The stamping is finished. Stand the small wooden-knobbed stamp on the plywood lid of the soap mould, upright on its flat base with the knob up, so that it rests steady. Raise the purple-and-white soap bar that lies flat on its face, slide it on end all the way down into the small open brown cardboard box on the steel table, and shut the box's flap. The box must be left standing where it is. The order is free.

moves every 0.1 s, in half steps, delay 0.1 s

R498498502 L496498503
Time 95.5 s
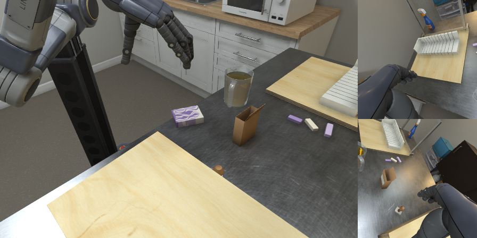C540 R487545355500600500600500495096t515488623i521606624m504606625r487607622l472604602e412552354 L557541471500600500400500505096t515512623i521394624m504394625r487393622l472396602e504526538

Rm500498500
Ri498500500m500481499r500489501l500498501
Ri496500500m500456485r500458494l502476507 L498500502
R496498503i495500500m502445462r502436467l506446496
Rm502458456r503449447l507439468
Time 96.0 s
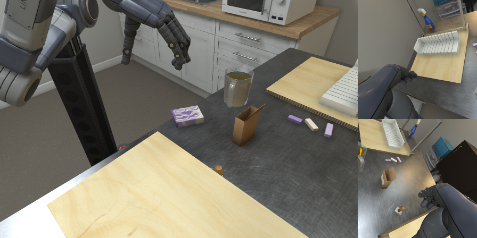C540 R487545355500600500600500495076t515488623i517605624m505553600r488550603l476563606e412552354 L557541471500600500400500505096t515512623i521394624m504394625r487393622l472396602e504526538

Ri498500500m502482468r502476456l504462454
Rl502488463
Rm500499494l500500483
Rt500501500i500499500m500500496r500501495l501500494
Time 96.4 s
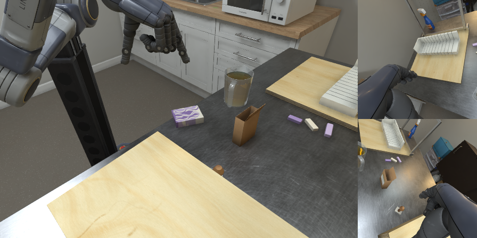C540 R487545355500600500600500495072t515488623i516605624m506544578r490539570l479539562e412552354 L557541471500600500400500505096t515512623i521394624m504394625r487393622l472396602e504526538

R502508512500492498500t500505501i500496501
R508522527497478496500t500506501i500495501
R511532537497470496500t500506502i500493502
R512536539497466496500t500510502i500489502m500500498r500500498l500501499
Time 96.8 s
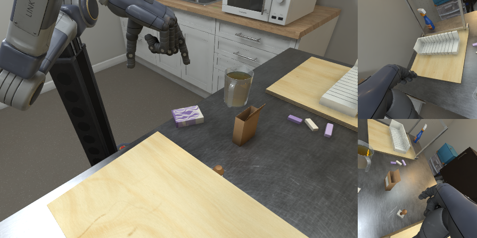C540 R489550359502600499600498509063t515493624i516600625m506544575r490540566l479539559e413557355 L557541471500600500400500505096t515512623i521394624m504394625r487393622l472396602e504526538

R512538541495464497500t500502500i500498500m500499500r500500499l500501500
R514538540495464497500r500499500
R514538540497464496500i499505499m500500501r500500501l500500501e514530510
R512538541497464496500
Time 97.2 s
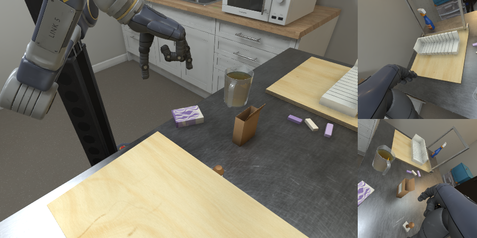C540 R493560369505600497592496540060t515496624i515598625m506543575r490540566l479540559e417565357 L557541471500600500400500505096t515512623i521394624m504394625r487393622l472396602e504526538

R512538541497466496500
R514538540497466496500
R514536538497464496500
R512536539497464496500
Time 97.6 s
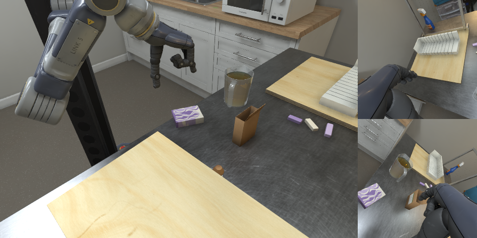C540 R497568377509600497577495563060t515496624i515599625m506544575r490540566l478539560e420572360 L557541471500600500400500505096t515512623i521394624m504394625r487393622l472396602e504526538

R512538539497466496500
R512538541497466496500e516520510
R514538540497464496500
R514538538497464496500
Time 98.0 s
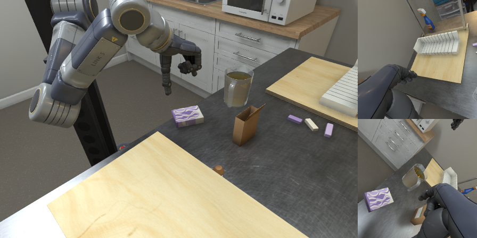C540 R500577385512599498557495582060t515496624i515599625m506544575r490540566l478539560e424577362 L557541471500600500400500505096t515512623i521394624m504394625r487393622l472396602e504526538

R514536538497466496500
R512536539497466496500
R512538541497464494500
R514538538497464494500
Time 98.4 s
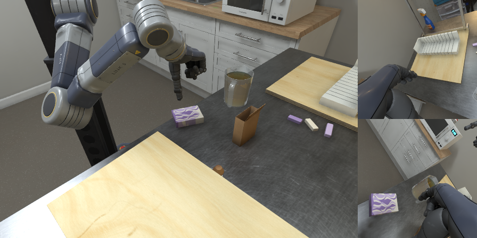C540 R504586394516599500533495594060t515496624i515599625m506544575r490540566l478539560e429581365 L557541471500600500400500505096t515512623i521394624m504394625r487393622l472396602e504526538

R514538538495466497500e525506506
R514538538495466497500e525502504
R514536538497464496500
R512536539497464496500
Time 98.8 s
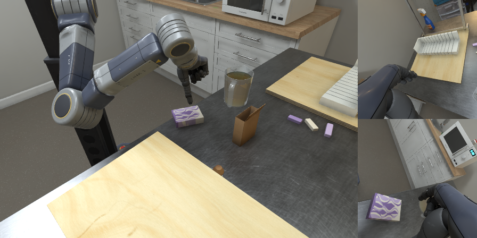C540 R507594401518598501509497600060t515496624i515599625m506544575r490540566l478539560e435582367 L557541471500600500400500505096t515512623i521394624m504394625r487393622l472396602e504526538

R512542539497466496500
R514548538497466496500
R513552534497470496500
R508560527497476496500
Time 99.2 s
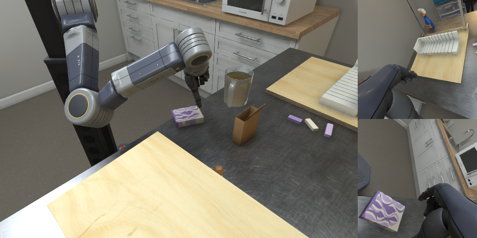C540 R511606410520598504481499598060t515496624i515599625m506544575r490540566l478539560e441585370 L557541471500600500400500505096t515512623i521394624m504394625r487393622l472396602e504526538

R505558518498484498500e504512512
R501548510500492498500e497510508
R499530504
R496512503
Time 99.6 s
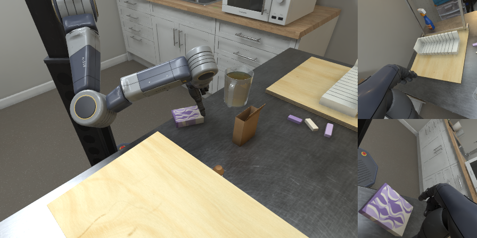C540 R512616411520598505476500597060t515496624i515599625m506544575r490540566l478539560e440588372 L557541471500600500400500505096t515512623i521394624m504394625r487393622l472396602e504526538

hold
hold
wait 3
R496496503
hold
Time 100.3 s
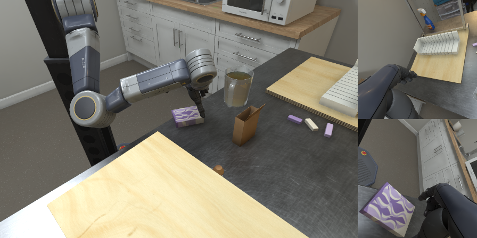C540 R511616411520598505476500597060t515496624i515599625m506544575r490540566l478539560e440588372 L557541471500600500400500505096t515512623i521394624m504394625r487393622l472396602e504526538

hold
R498502502t499501500i500499500
R498520502t500504501i501496501m500500499r500500499
R496540503t500509501i500492501m500500497r500500497l501500498
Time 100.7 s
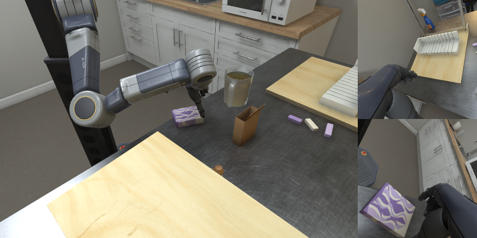C540 R511617411520598505476500597059t515497625i515597626m506544575r490540566l478539560e439589373 L557541471500600500400500505096t515512623i521394624m504394625r487393622l472396602e504526538

R496542501t500504500i500496500m501500500r501500500l501500500
R498534502t500502499i500498499m500500501r500500501
R498518502t500501499i500499499
R498504502t500503500i500497500
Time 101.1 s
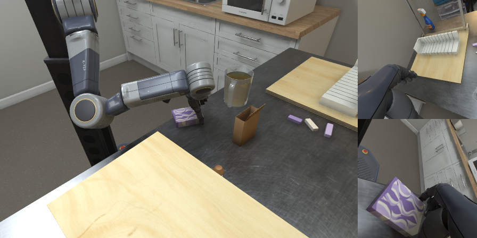C540 R511625411520598505476500597051t515502624i515592625m506544574r490540566l479539560e438591375 L557541471500600500400500505096t515512623i521394624m504394625r487393622l472396602e504526538

Rt500505500i500495500
Rt500505500i500495500
Rt500501500i500501500
Rt500504500i500497500m500500499r500500499
R496494503t500508500i500492500m500500497r500500497l500500498
R490478499t500512500i501487500
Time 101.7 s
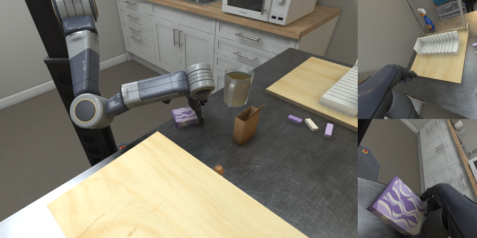C540 R511625411520598505476500597046t515505624i515589625m506544573r490540565l479539559e438591375 L557541471500600500400500505096t515512623i521394624m504394625r487393622l472396602e504526538

R484460498m500500497r500500497l500500497
R477450497t501513500i501487500m500500497r500500497e495486482
R473446496m500500497r500500497l501500498
R469444494498504500500m500500497r500500497l501501498
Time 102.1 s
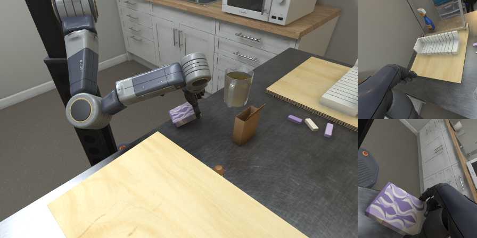C540 R507615410521598505476500597045t515506624i515588625m506544569r490540561l479540556e436589372 L557541471500600500400500505096t515512623i521394624m504394625r487393622l472396602e504526538

R471440492500508498500t500513500m500500497r500500497l501501498e483478478
R485434492501516494500e481466468
R499426492501526490500m500500497r500501497l500500498e486470476
R507426493500530488500e494480485
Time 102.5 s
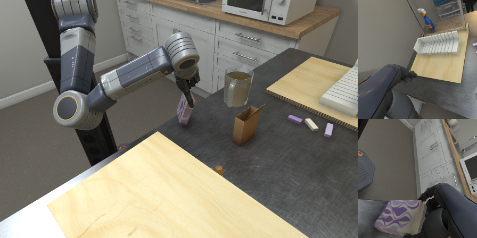C540 R504598408527596501491501600045t515506625i515588625m506544566r490540558l479540553e431584368 L557541471500600500400500505096t515512623i521394624m504394625r487393622l472396602e504526538

R511428494500532488500m501500497l500500498
R517430491500532488500
R521434489500532488500m500501498r499501499l500501499
R526444486500534488500
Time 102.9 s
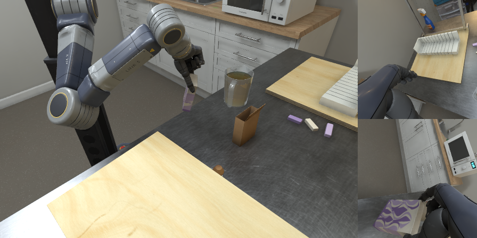C540 R508585405534594495513501599045t515506625i515588625m507544563r490541557l479541552e431580365 L557541471500600500400500505096t515512623i521394624m504394625r487393622l472396602e504526538

R532450483500534486500
R539458478500532486500t501513500r500502499l500501499
R545466473500532486500
R552474470498532488500
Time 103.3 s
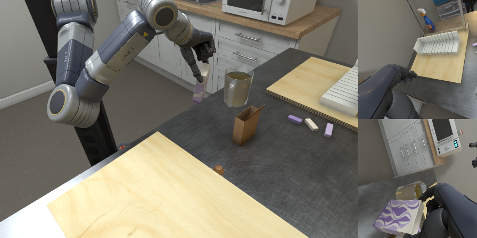C540 R517576400541590485538498592045t515506625i515588625m506545563r490543556l478542551e434578363 L557541471500600500400500505096t515512623i521394624m504394625r487393622l472396602e504526538

R558480467498532488500
R562482465500532486500
R562484465500532486500
R560484465500532486500
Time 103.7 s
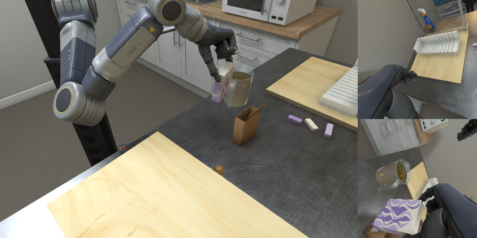C540 R531572391544586475559494580045t516506625i515588625m506545563r490543556l478542551e439576363 L557541471500600500400500505096t515512623i521394624m504394625r487393622l472396602e504526538

R558484465498532486500
R547486473498526488500
R534490481499518492500
R517494491499510494500
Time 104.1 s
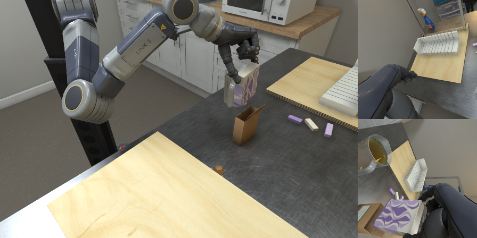C540 R543570383544583465574488567045t516506625i515588625m506545563r490543556l478542551e444575364 L557541471500600500400500505096t515512623i521394624m504394625r487393622l472396602e504526538

hold
hold
hold
hold
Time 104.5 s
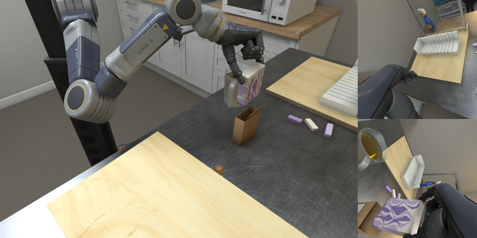C540 R543570383545582465574488566045t516506625i515588625m506545563r490543556l478542551e444575364 L557541471500600500400500505096t515512623i521394624m504394625r487393622l472396602e504526538

hold
hold
hold
hold
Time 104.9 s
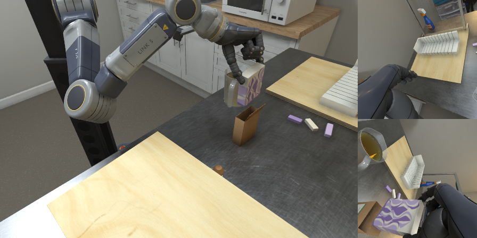C540 R543570383545582465574488566045t516506625i515588625m506545563r490543556l478542551e444575364 L557541471500600500400500505096t515512623i521394624m504394625r487393622l472396602e504526538

R498512500498502498500
R500526498495502497500
R500526498495500497500
R500520500497500496500
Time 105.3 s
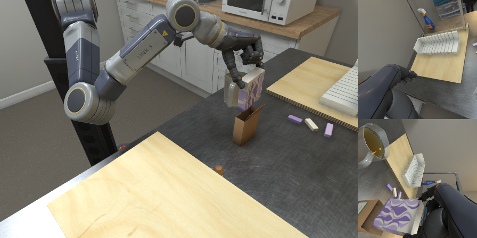C540 R544575383546580463574488566045t516506625i515588625m506545563r490543556l478542551e442579366 L557541471500600500400500505096t515512623i521394624m504394625r487393622l472396602e504526538

R498514500
R498512500
R498512502
R498510502
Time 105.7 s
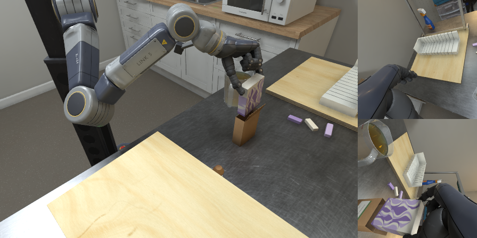C540 R544578382547580462574488566045t516506625i515588625m506545563r490543556l478542551e440582367 L557541471500600500400500505096t515512623i521394624m504394625r487393622l472396602e504526538

hold
hold
R496498503
Rt499513499
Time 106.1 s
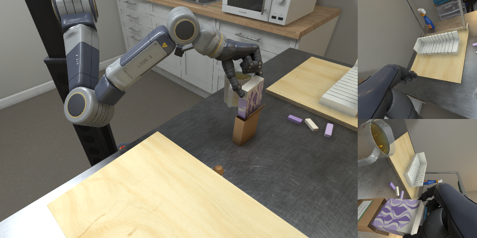C540 R544579382547580462574488566045t516506625i515588625m506545563r490543556l478542551e440582368 L557541471500600500400500505096t515512623i521394624m504394625r487393622l472396602e504526538

hold
R498500500
R498502500498498498500
R496504501
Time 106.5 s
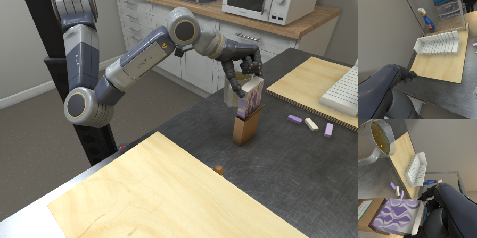C540 R544580382548579462574488567045t515506624i515588625m506545563r490543556l478542551e440583368 L557541471500600500400500505096t515512623i521394624m504394625r487393622l472396602e504526538

R494504501
R494504501
R496504501e496498499
hold
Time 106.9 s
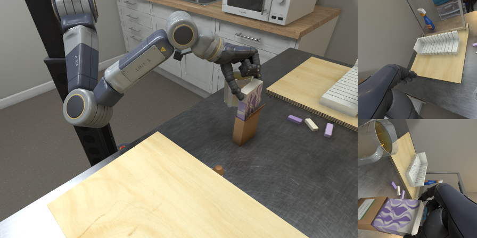C540 R543581382548579462573488567045t515506624i515588625m506545563r490543556l478542551e438584368 L557541471500600500400500505096t515512623i521394624m504394625r487393622l472396602e504526538

R496498503
hold
hold
R496502503502500500500
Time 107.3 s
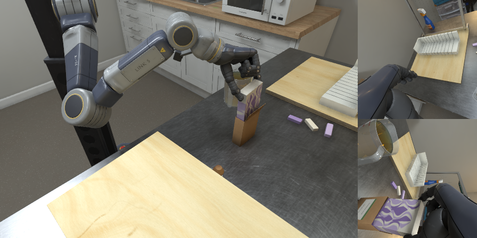C540 R543581382548579462573488567045t515506624i515588625m506545563r490543556l478542551e438584368 L557541471500600500400500505096t515512623i521394624m504394625r487393622l472396602e504526538

R496508503
R501516506496500503500
R505518509493500507500
R508520513491500509500t501512500
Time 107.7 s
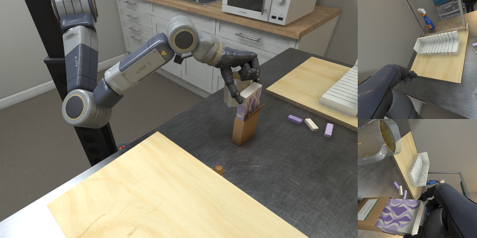C540 R544585382545580460574492567045t515506624i515588625m506545563r490543556l478542551e439584369 L557541471500600500400500505096t515512623i521394624m504394625r487393622l472396602e504526538

R508524513491500509500
R503530510493500507500
R501536506497500505500
R499540504
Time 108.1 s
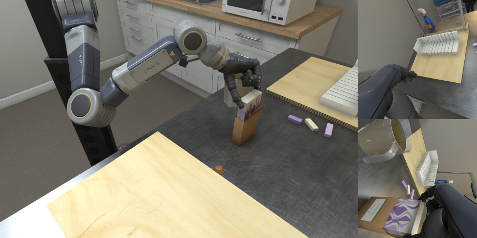C540 R545592384541581457574498567045t516506624i515588625m506545563r490543556l478542551e440585370 L557541471500600500400500505096t515512623i521394624m504394625r487393622l472396602e504526538

R496538503
R496530503
R498520502t500510500i500490500
R498510502t500503500i500497500e498500498
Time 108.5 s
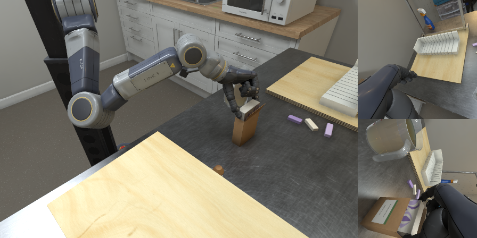C540 R545600384541581457574498567045t516506624i515588625m506545563r490543556l478542551e438589373 L557541471500600500400500505096t515512623i521394624m504394625r487393622l472396602e504526538

R498504502t500499500i500501500
Rt500498500i500502500
Rt500497500i500503500
Rt500495500i500505500m500500501r500499501l500500501
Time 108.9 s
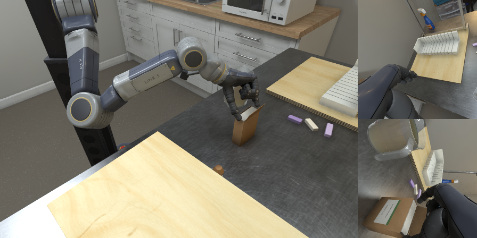C540 R545600384541581457574498567050t516503624i515591625m506545563r490543556l478542551e438589372 L557541471500600500400500505096t515512623i521394624m504394625r487393622l472396602e504526538

Rt500495500i500505500m500499505r500498504l500498503
Rt499496500m500499506l501498505
Rm500500506r500498506l500499503
Rm500500506r500500504l501498503
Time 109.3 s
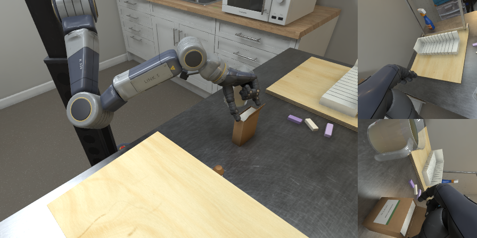C540 R546600384541581457574498567056t515498624i515595625m506544569r490541561l478540555e438589372 L557541471500600500400500505096t515512623i521394624m504394625r487393622l472396602e504526538

Rm500500505r500500504l501498503
Rm500499504r500500503l501499504
hold
Rt500503500i500497500m500500501r500499502
R498482500505500505500t500511500i500489500
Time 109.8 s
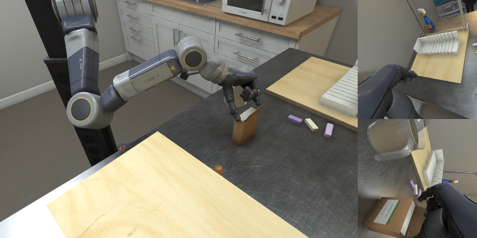C540 R546600384541581457574498567055t515499624i515594625m506543574r490540565l479539559e438589372 L557541471500600500400500505096t515512623i521394624m504394625r487393622l472396602e504526538

R499460496512500514500t500512500i500488500r500500501
R507454491519500519500t500512500i500488500
R512460486523500521500t500502500i500498500
R521472477524500523500t500506500i500494500m500500498r500500499l500500499
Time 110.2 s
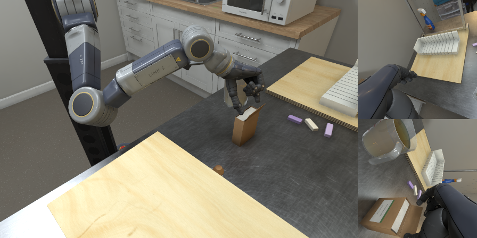C540 R547592382529590468574499567036t515511624i515581625m506544574r490540566l479539559e446579367 L557541471500600500400500505096t515512623i521394624m504394625r487393622l472396602e504526538

R528486470521500521500t500503500i500497500m500500501r499500500l500500501
R528498470519500519500m500500501r500500501
R523506474516500516500i500497500m500500501r500500501l500500501
R512514486511500508500t500506499i500493499m500500498r500500498l500500498
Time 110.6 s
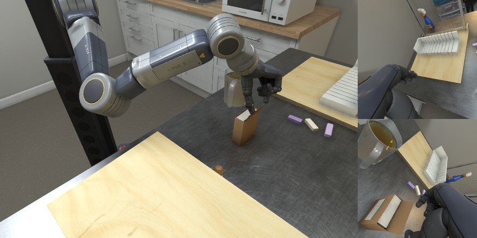C540 R552592375515597483574500567031t515514624i515578625m506544575r490540567l479539560e456570366 L557541471500600500400500505096t515512623i521394624m504394625r487393622l472396602e504526538

R501522496505500503500t500501500i500501500m500500499r500500499l500500499
R491518507i500503500m500500501
R485510518m500500501r500500501
R479502523l501500501
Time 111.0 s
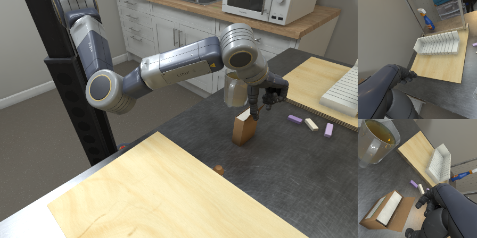C540 R552596376513598485574500567030t515516624i515578625m506544574r490540565l478539559e456573367 L557541471500600500400500505096t515512623i521394624m504394625r487393622l472396602e504526538

R477500524
R477500524e486506498
R479502523
R481506521
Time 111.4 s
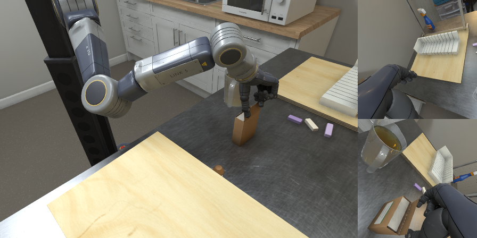C540 R548596381514598485574500567030t515515624i515578625m506544574r490540566l479539560e452575367 L557541471500600500400500505096t515512623i521394624m504394625r487393622l472396602e504525538

R483512521
R488516514
R493516507
R497510505
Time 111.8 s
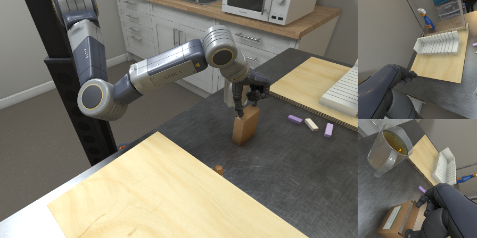C540 R545600384514598485574500567031t515515624i515579625m506544574r490540566l479539560e450578368 L557541471500600500400500505096t515512623i521394624m504394625r487393622l472396602e504526538

hold
hold
hold
R498476502
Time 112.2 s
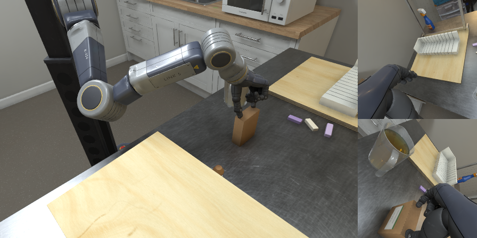C540 R545600384514598485574500567031t514515624i515578625m506544574r490540566l479539560e449578368 L556541471500600500400500505096t515512623i521394624m504394625r487393622l472396602e504526538

R498452502t501500500
R498446502
R496456503
R496472503
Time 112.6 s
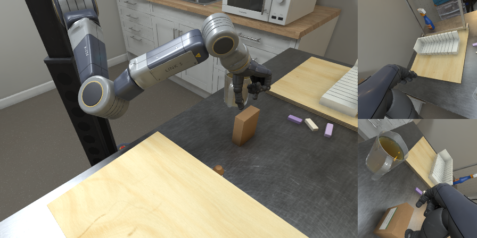C540 R545590384514598485574500567031t515515624i515578625m506544574r490540566l479539560e452574366 L557541471500600500400500505096t515512623i521394624m504394625r487393622l472396602e504526538

hold
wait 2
Rt500499500i500501500m500500501
Rt500494501i501508501m499501511
Rt500485501i504516501m499513533
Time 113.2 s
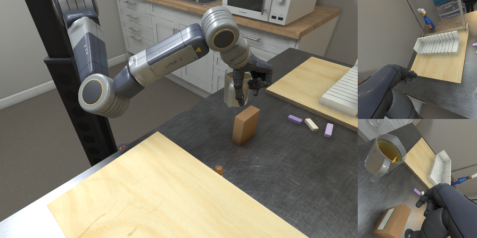C540 R545589384513598485574500567031t515515624i515579625m506544575r490540566l479539560e452573366 L557541471500600500400500505096t515512623i521394624m504394625r487393622l472396602e504526538

Rt500479500i505523499m499543547
Rt500483499i504518498m500557538
Rt500488498i505508499m501550517
Rt500493498i504503500m501521502
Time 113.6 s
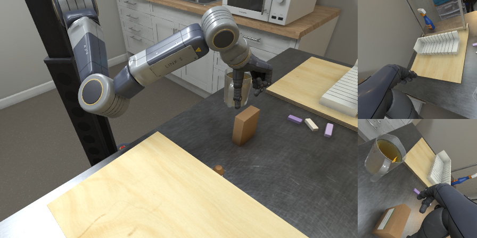C540 R545589384513598485574500567088t515493625i520603625m505590626r490540566l479539560e452573366 L557541471500600500400500505096t515512623i521394624m504394625r487393622l472396602e504526538

Ri503502499m501510499
hold
hold
R493500495499516496500t500511501i500495500m500491500e485506496
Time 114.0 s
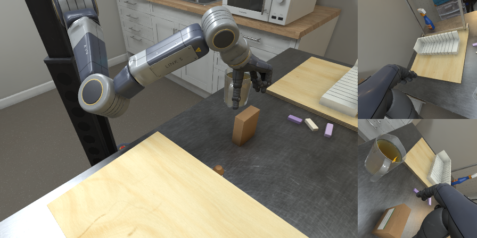C540 R545589384513598485574500567096t515488623i524602626m506606625r490540566l479539560e452573366 L557541471500600500400500505096t515512623i521394624m504394625r487393622l472396602e504526538

R486500486501530492500t500516501i500491500m500488500
R481500483501534490500t500515501i500492499m500488500
R482500485499534490500t500512500m500488500
R484502484499534490500t500513500i500493499m500488500
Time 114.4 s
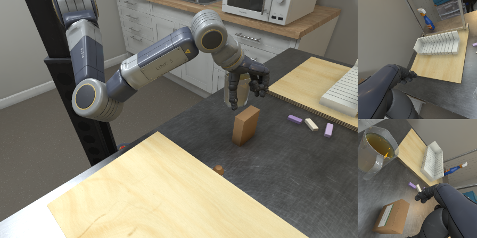C540 R542590380516597482587495550074t515504624i523592626m506594625r490540566l479539560e445578366 L557541471500600500400500505096t515512623i521394624m504394625r487393622l472396602e504526538

R486502484499534490500t500506500i500489500m500488500
R486502484498536488500t500505500i500488500m500495500
R484502484500536488500t500503500i500496500m500495500
R482502485501534490500t500499500m500499500
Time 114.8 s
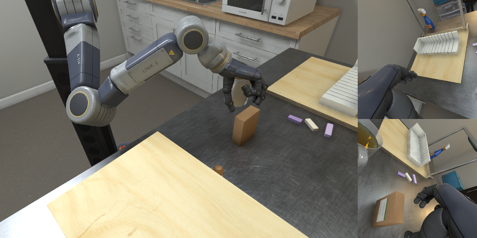C540 R539591376519595476597486521053t515513624i523580625m506582625r490540566l479539560e439585370 L557541471500600500400500505096t515512623i521394624m504394625r487393622l472396602e504526538

R484502484499534490500t500504500i500499500m500496500r500500499l500500499e486520512
R484502484499536490500t500502500i500497500m500498500r500501500l499500500e488518514
R486500484499536490500t500503500i500498500r500500499l500500499
R486502484499534490500t499500500i500499500r500500501l500500501
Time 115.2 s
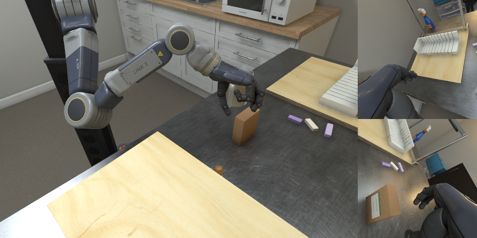C540 R536591372519594472598480498048t515515624i523579625m506578625r490540566l478539559e436590373 L557541471500600500400500505096t515512623i521394624m504394625r487393622l472396602e504526538

R484502484499534490500t500499500i500499500l501500500
R483502482499536490500
R486502484499534490500
R486502484499534490500
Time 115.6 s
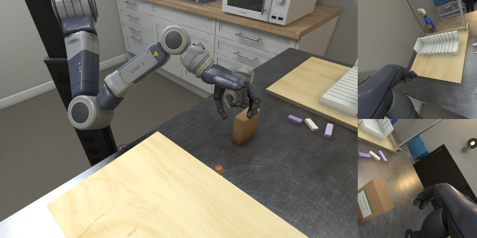C540 R533592367518592466592472472048t515515624i523578625m506578625r490540566l479539560e435595378 L557541471500600500400500505096t515512623i521394624m504394625r487393622l472396602e504526538

R484502484499536490500
R484502484499536490500t500501500e508510513
R486502484499534490500
R486502484499534490500
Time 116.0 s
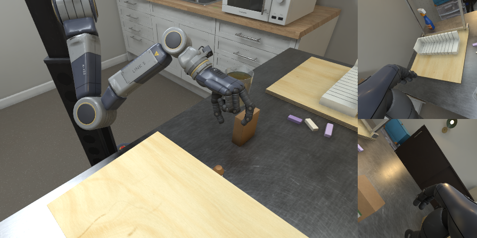C540 R530593363515591461577464447048t515515624i523578625m506578625r490540566l479539559e437598382 L557541471500600500400500505096t515512623i521394624m504394625r487393622l472396602e504526538

R485502482501536490500
R485500482501536490500
R486502484499534490500
R486502484499534490500
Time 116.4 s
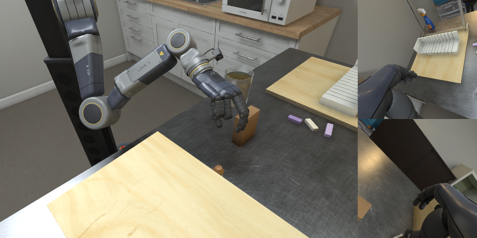C540 R526593358511590457556459428048t515515624i523578625m506578625r490540566l479539559e440599385 L557541471500600500400500505096t515512623i521394624m504394625r487393622l472396602e504526538

R486502484499536490500e518496501
R485502482499536490500e520492499
R485502482499534490500e522494501
R485506482499534490500e523496503
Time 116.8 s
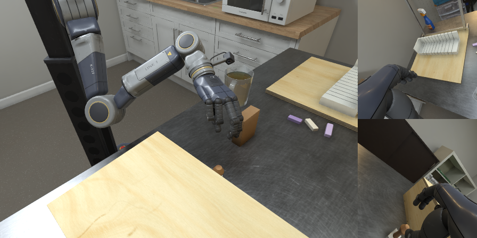C540 R524594354507589455535455418048t515515624i523578625m506578625r490540566l479539559e444598386 L557541471500600500400500505096t515512623i521394624m504394625r487393622l472396602e504526538

R485510480499536490500
R485520478499536490500
R485530478501532490500
R489538481501522494500
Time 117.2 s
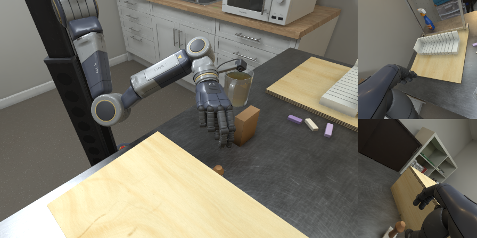C540 R521598349501588453508453412048t515515624i523578625m506578625r490540566l479539559e447599388 L557541471500600500400500505096t515512623i521394624m504394625r487393622l472396602e504526538

R494538487499512496500
R495522495
hold
R498498502
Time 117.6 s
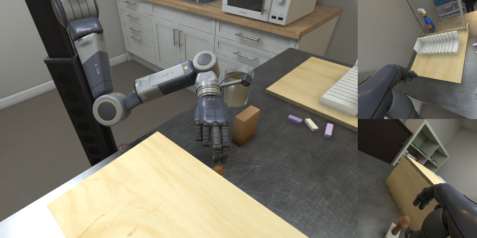C540 R520605346500588453499453412048t515515624i523578625m506578625r490540566l479539559e446600389 L557541471500600500400500505096t515512623i521394624m504394625r487393622l472396602e504526538

hold
R498500502
R499514496t500505500i500497500m500498500r500500499
R499530490t500502500i500498500
R498536486t500504500i500498500m500498500
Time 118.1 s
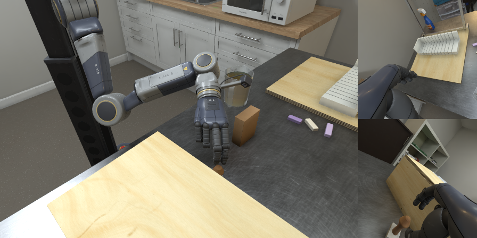C540 R520608345500588453500453412043t515518625i523576626m506577625r490540566l479539559e445601390 L557541471500600500400500505096t515512623i521394624m504394625r487393622l472396602e504526538

R498536486i500497500m500497500e490502499
R497530490t500504500i500495500m500495500
R497522494t500504500i500495500m500495500
R498510498t500504500i500495500m500495500
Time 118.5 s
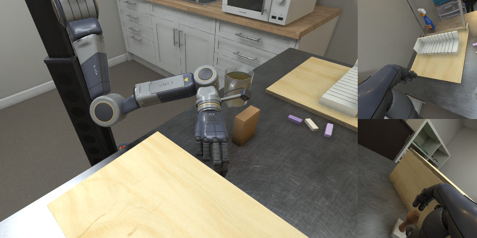C540 R520615342500588453500453412035t515522625i523572626m506572625r490540566l479539559e443602391 L557541471500600500400500505096t515512623i521394624m504394625r487393622l472396602e504526538

Rt500504500i500495500m500495500
Rt500504500i500495500m500495500
Rt500505500i500495500m500495500
Rt500505500i500494500m500495500
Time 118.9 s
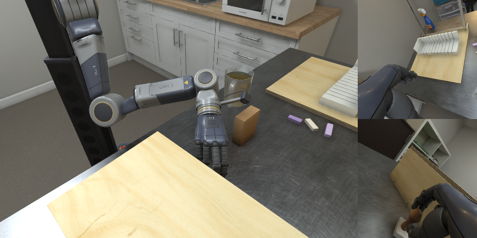C540 R520616342500588453500453412025t515526625i523566626m506566625r490540566l479539559e443602391 L557541471500600500400500505096t515512623i521394624m504394625r487393622l472396602e504526538

Rt500505500i500494500m500495500
R498494502t499500500i500499500m500495500
R498472500t500504499i500497499m500499499
R500446498t501509497i499496498m500498498r500500499l500500499
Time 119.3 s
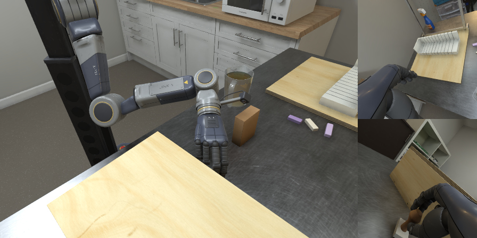C540 R520613342500588453500453412021t515526625i524563626m506562626r490540566l479539559e443601390 L557541471500600500400500505096t515512623i521394624m504394625r487393622l472396602e504526538

R501426492t501511497r500500497l500500497
R503412481t501509498
R508406469i500495499m500497499r500500497l501500497e534458457
R510406456i500494499r500500497l501501498e535450452
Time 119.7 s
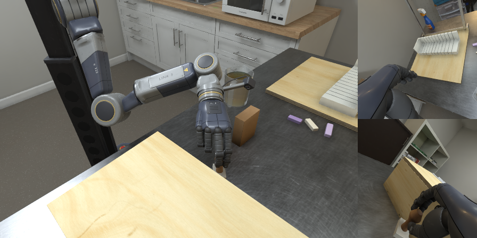C540 R521596338500588453500453412020t515529624i524564625m506563625r490540563l479539556e449595383 L557541471500600500400500505096t515512623i521394624m504394625r487393622l472396602e504526538

R509406448t501509498l501501498e534446457
R508406446r500500497l500500498
R500408443l500500498
R485414442r500501497l500500498
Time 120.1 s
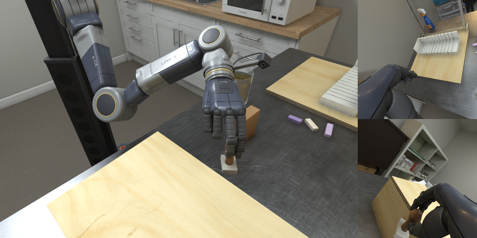C540 R523575325500588453500453412020t515528624i524563626m506563625r490540559l479540554e455583374 L557541471500600500400500505096t515512623i521394624m504394625r487393622l472396602e504526538

R457432442
R431454445
R423484455r500501498l500501499e447508482
R429512468
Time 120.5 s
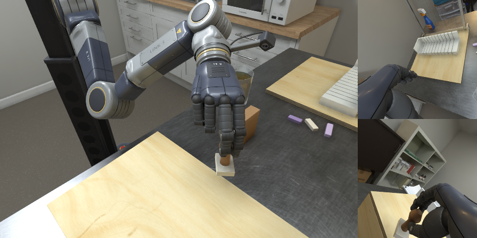C540 R513565314500588453500453412020t515528624i524563626m506563625r490541558l479540552e448580369 L557541471500600500400500505096t515512623i521394624m504394625r487393622l472396602e504526538

R453530483
R477534493r499502499l500501499
R492522501
hold
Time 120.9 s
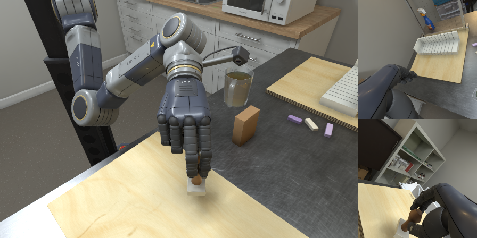C540 R504572310500588453500453412020t515528624i524563626m506563625r490543556l478541551e442586371 L557541471500600500400500505096t515512623i521394624m504394625r487393622l472396602e504526538

R498498502
hold
hold
hold
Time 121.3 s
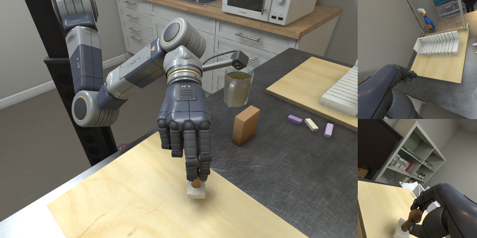C540 R504572310500588453500453412020t515528624i524563626m506563625r490543556l478542551e442586371 L557541471500600500400500505096t515512623i521394624m504394625r487393622l472396602e504526538

R496510503499500496500
R494520503501500494500
R494520501501500496500
R496512501
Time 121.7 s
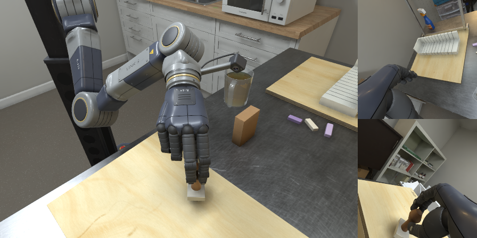C540 R504576310502589454498454411020t515528624i524563626m506563625r490543556l478542551e440588373 L557541471500600500400500505096t515512623i521394624m504394625r487393622l472396602e504526538

R496506503
hold
hold
hold
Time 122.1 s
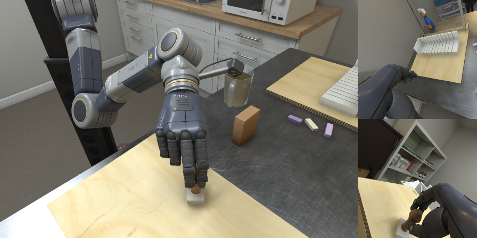C540 R504576310502589454498454411021t515528624i525564626m506564625r490543556l478542551e440589373 L557541471500600500400500505096t515512623i521394624m504394625r487393622l472396602e504526538

Rt501504499i499497499m500498500
R498500502t500499500i500499500m500499500
Rt500498500i500501500m500501500
Rt500497500i500503500m500503500
Rt500496500i500504500m500504500
Rt500494500i500509500m500508500r500499502l500499501
Ri500506500m500506500r501497503l501497503
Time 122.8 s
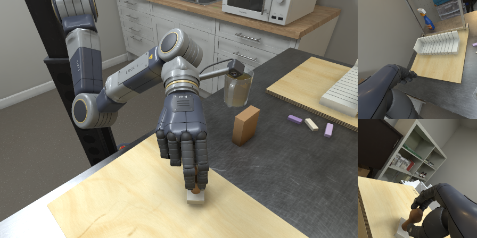C540 R504577310502589454498454411033t515523624i525571626m506570625r490542557l478541551e440589373 L557541471500600500400500505096t515512623i521394624m504394625r487393622l472396602e504526538

Ri499504499r500499505l501498505
Rt500499500i499500499r500499503
Rr500501505
R499494504t500493500i500507500m500507500r500499505l500501503
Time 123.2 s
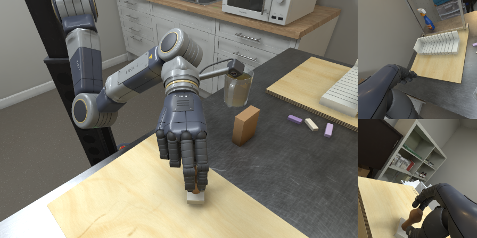C540 R504577310502589454498454411036t515521624i524572625m506572625r490541561l479539556e440589373 L557541471500600500400500505096t515512623i521394624m504394625r487393622l472396602e504526538

R499488506t500490500i500510500m500510500r500499505
R497478510l500500502
R496466515l500500501
R496454517
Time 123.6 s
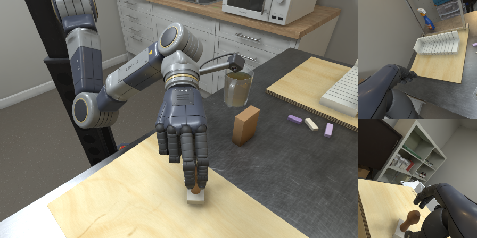C540 R504572311502589454498454411055t515512624i524582625m506582625r490540566l478540558e441587372 L557541471500600500400500505096t515512623i521394624m504394625r487393622l472396602e504526538

R497442519l500500501e517470479
R497432519e521460475
R496420517e526452472
R498422512l501499501e527452476
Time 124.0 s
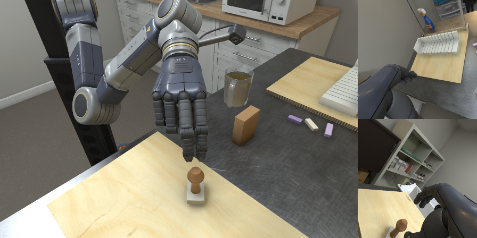C540 R503556315503588453498453411056t515511624i524582625m506582625r490540566l478540559e446579367 L557541471500600500400500505096t515512623i521394624m504394625r487393622l472396602e504526538

R497438510e524460482
R497462508e515474490
R497484505
hold
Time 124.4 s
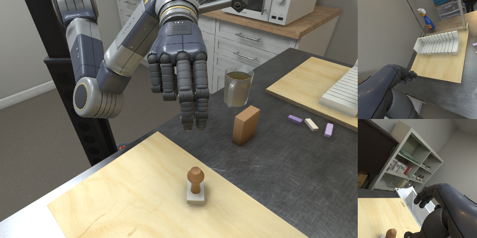C540 R503549316502589454498454411056t515511624i524582625m506582625r490540566l479539560e449573364 L557541471500600500400500505096t515512623i521394624m504394625r487393622l472396602e504526538

hold
R498498502
hold
hold
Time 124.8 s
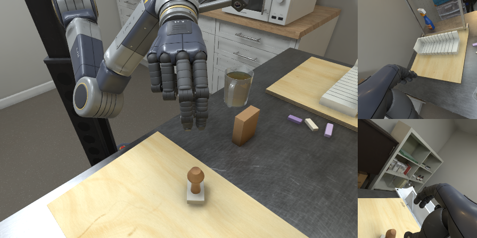C540 R503549316502589454498454411056t515511624i524582625m506582625r490540566l479539560e449573364 L557541471500600500400500505096t515512623i521394624m504394625r487393622l472396602e504526538

hold
hold
hold
hold
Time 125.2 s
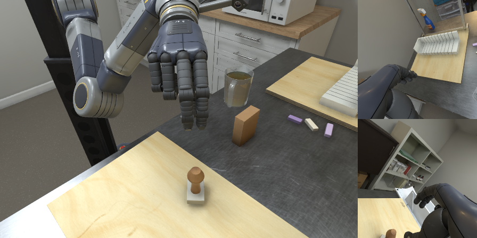C540 R503549316502589454498454411056t515511624i524582625m506582625r490540566l479539560e449573364 L557541471500600500400500505096t515512623i521394624m504394625r487393622l472396602e504526538

done
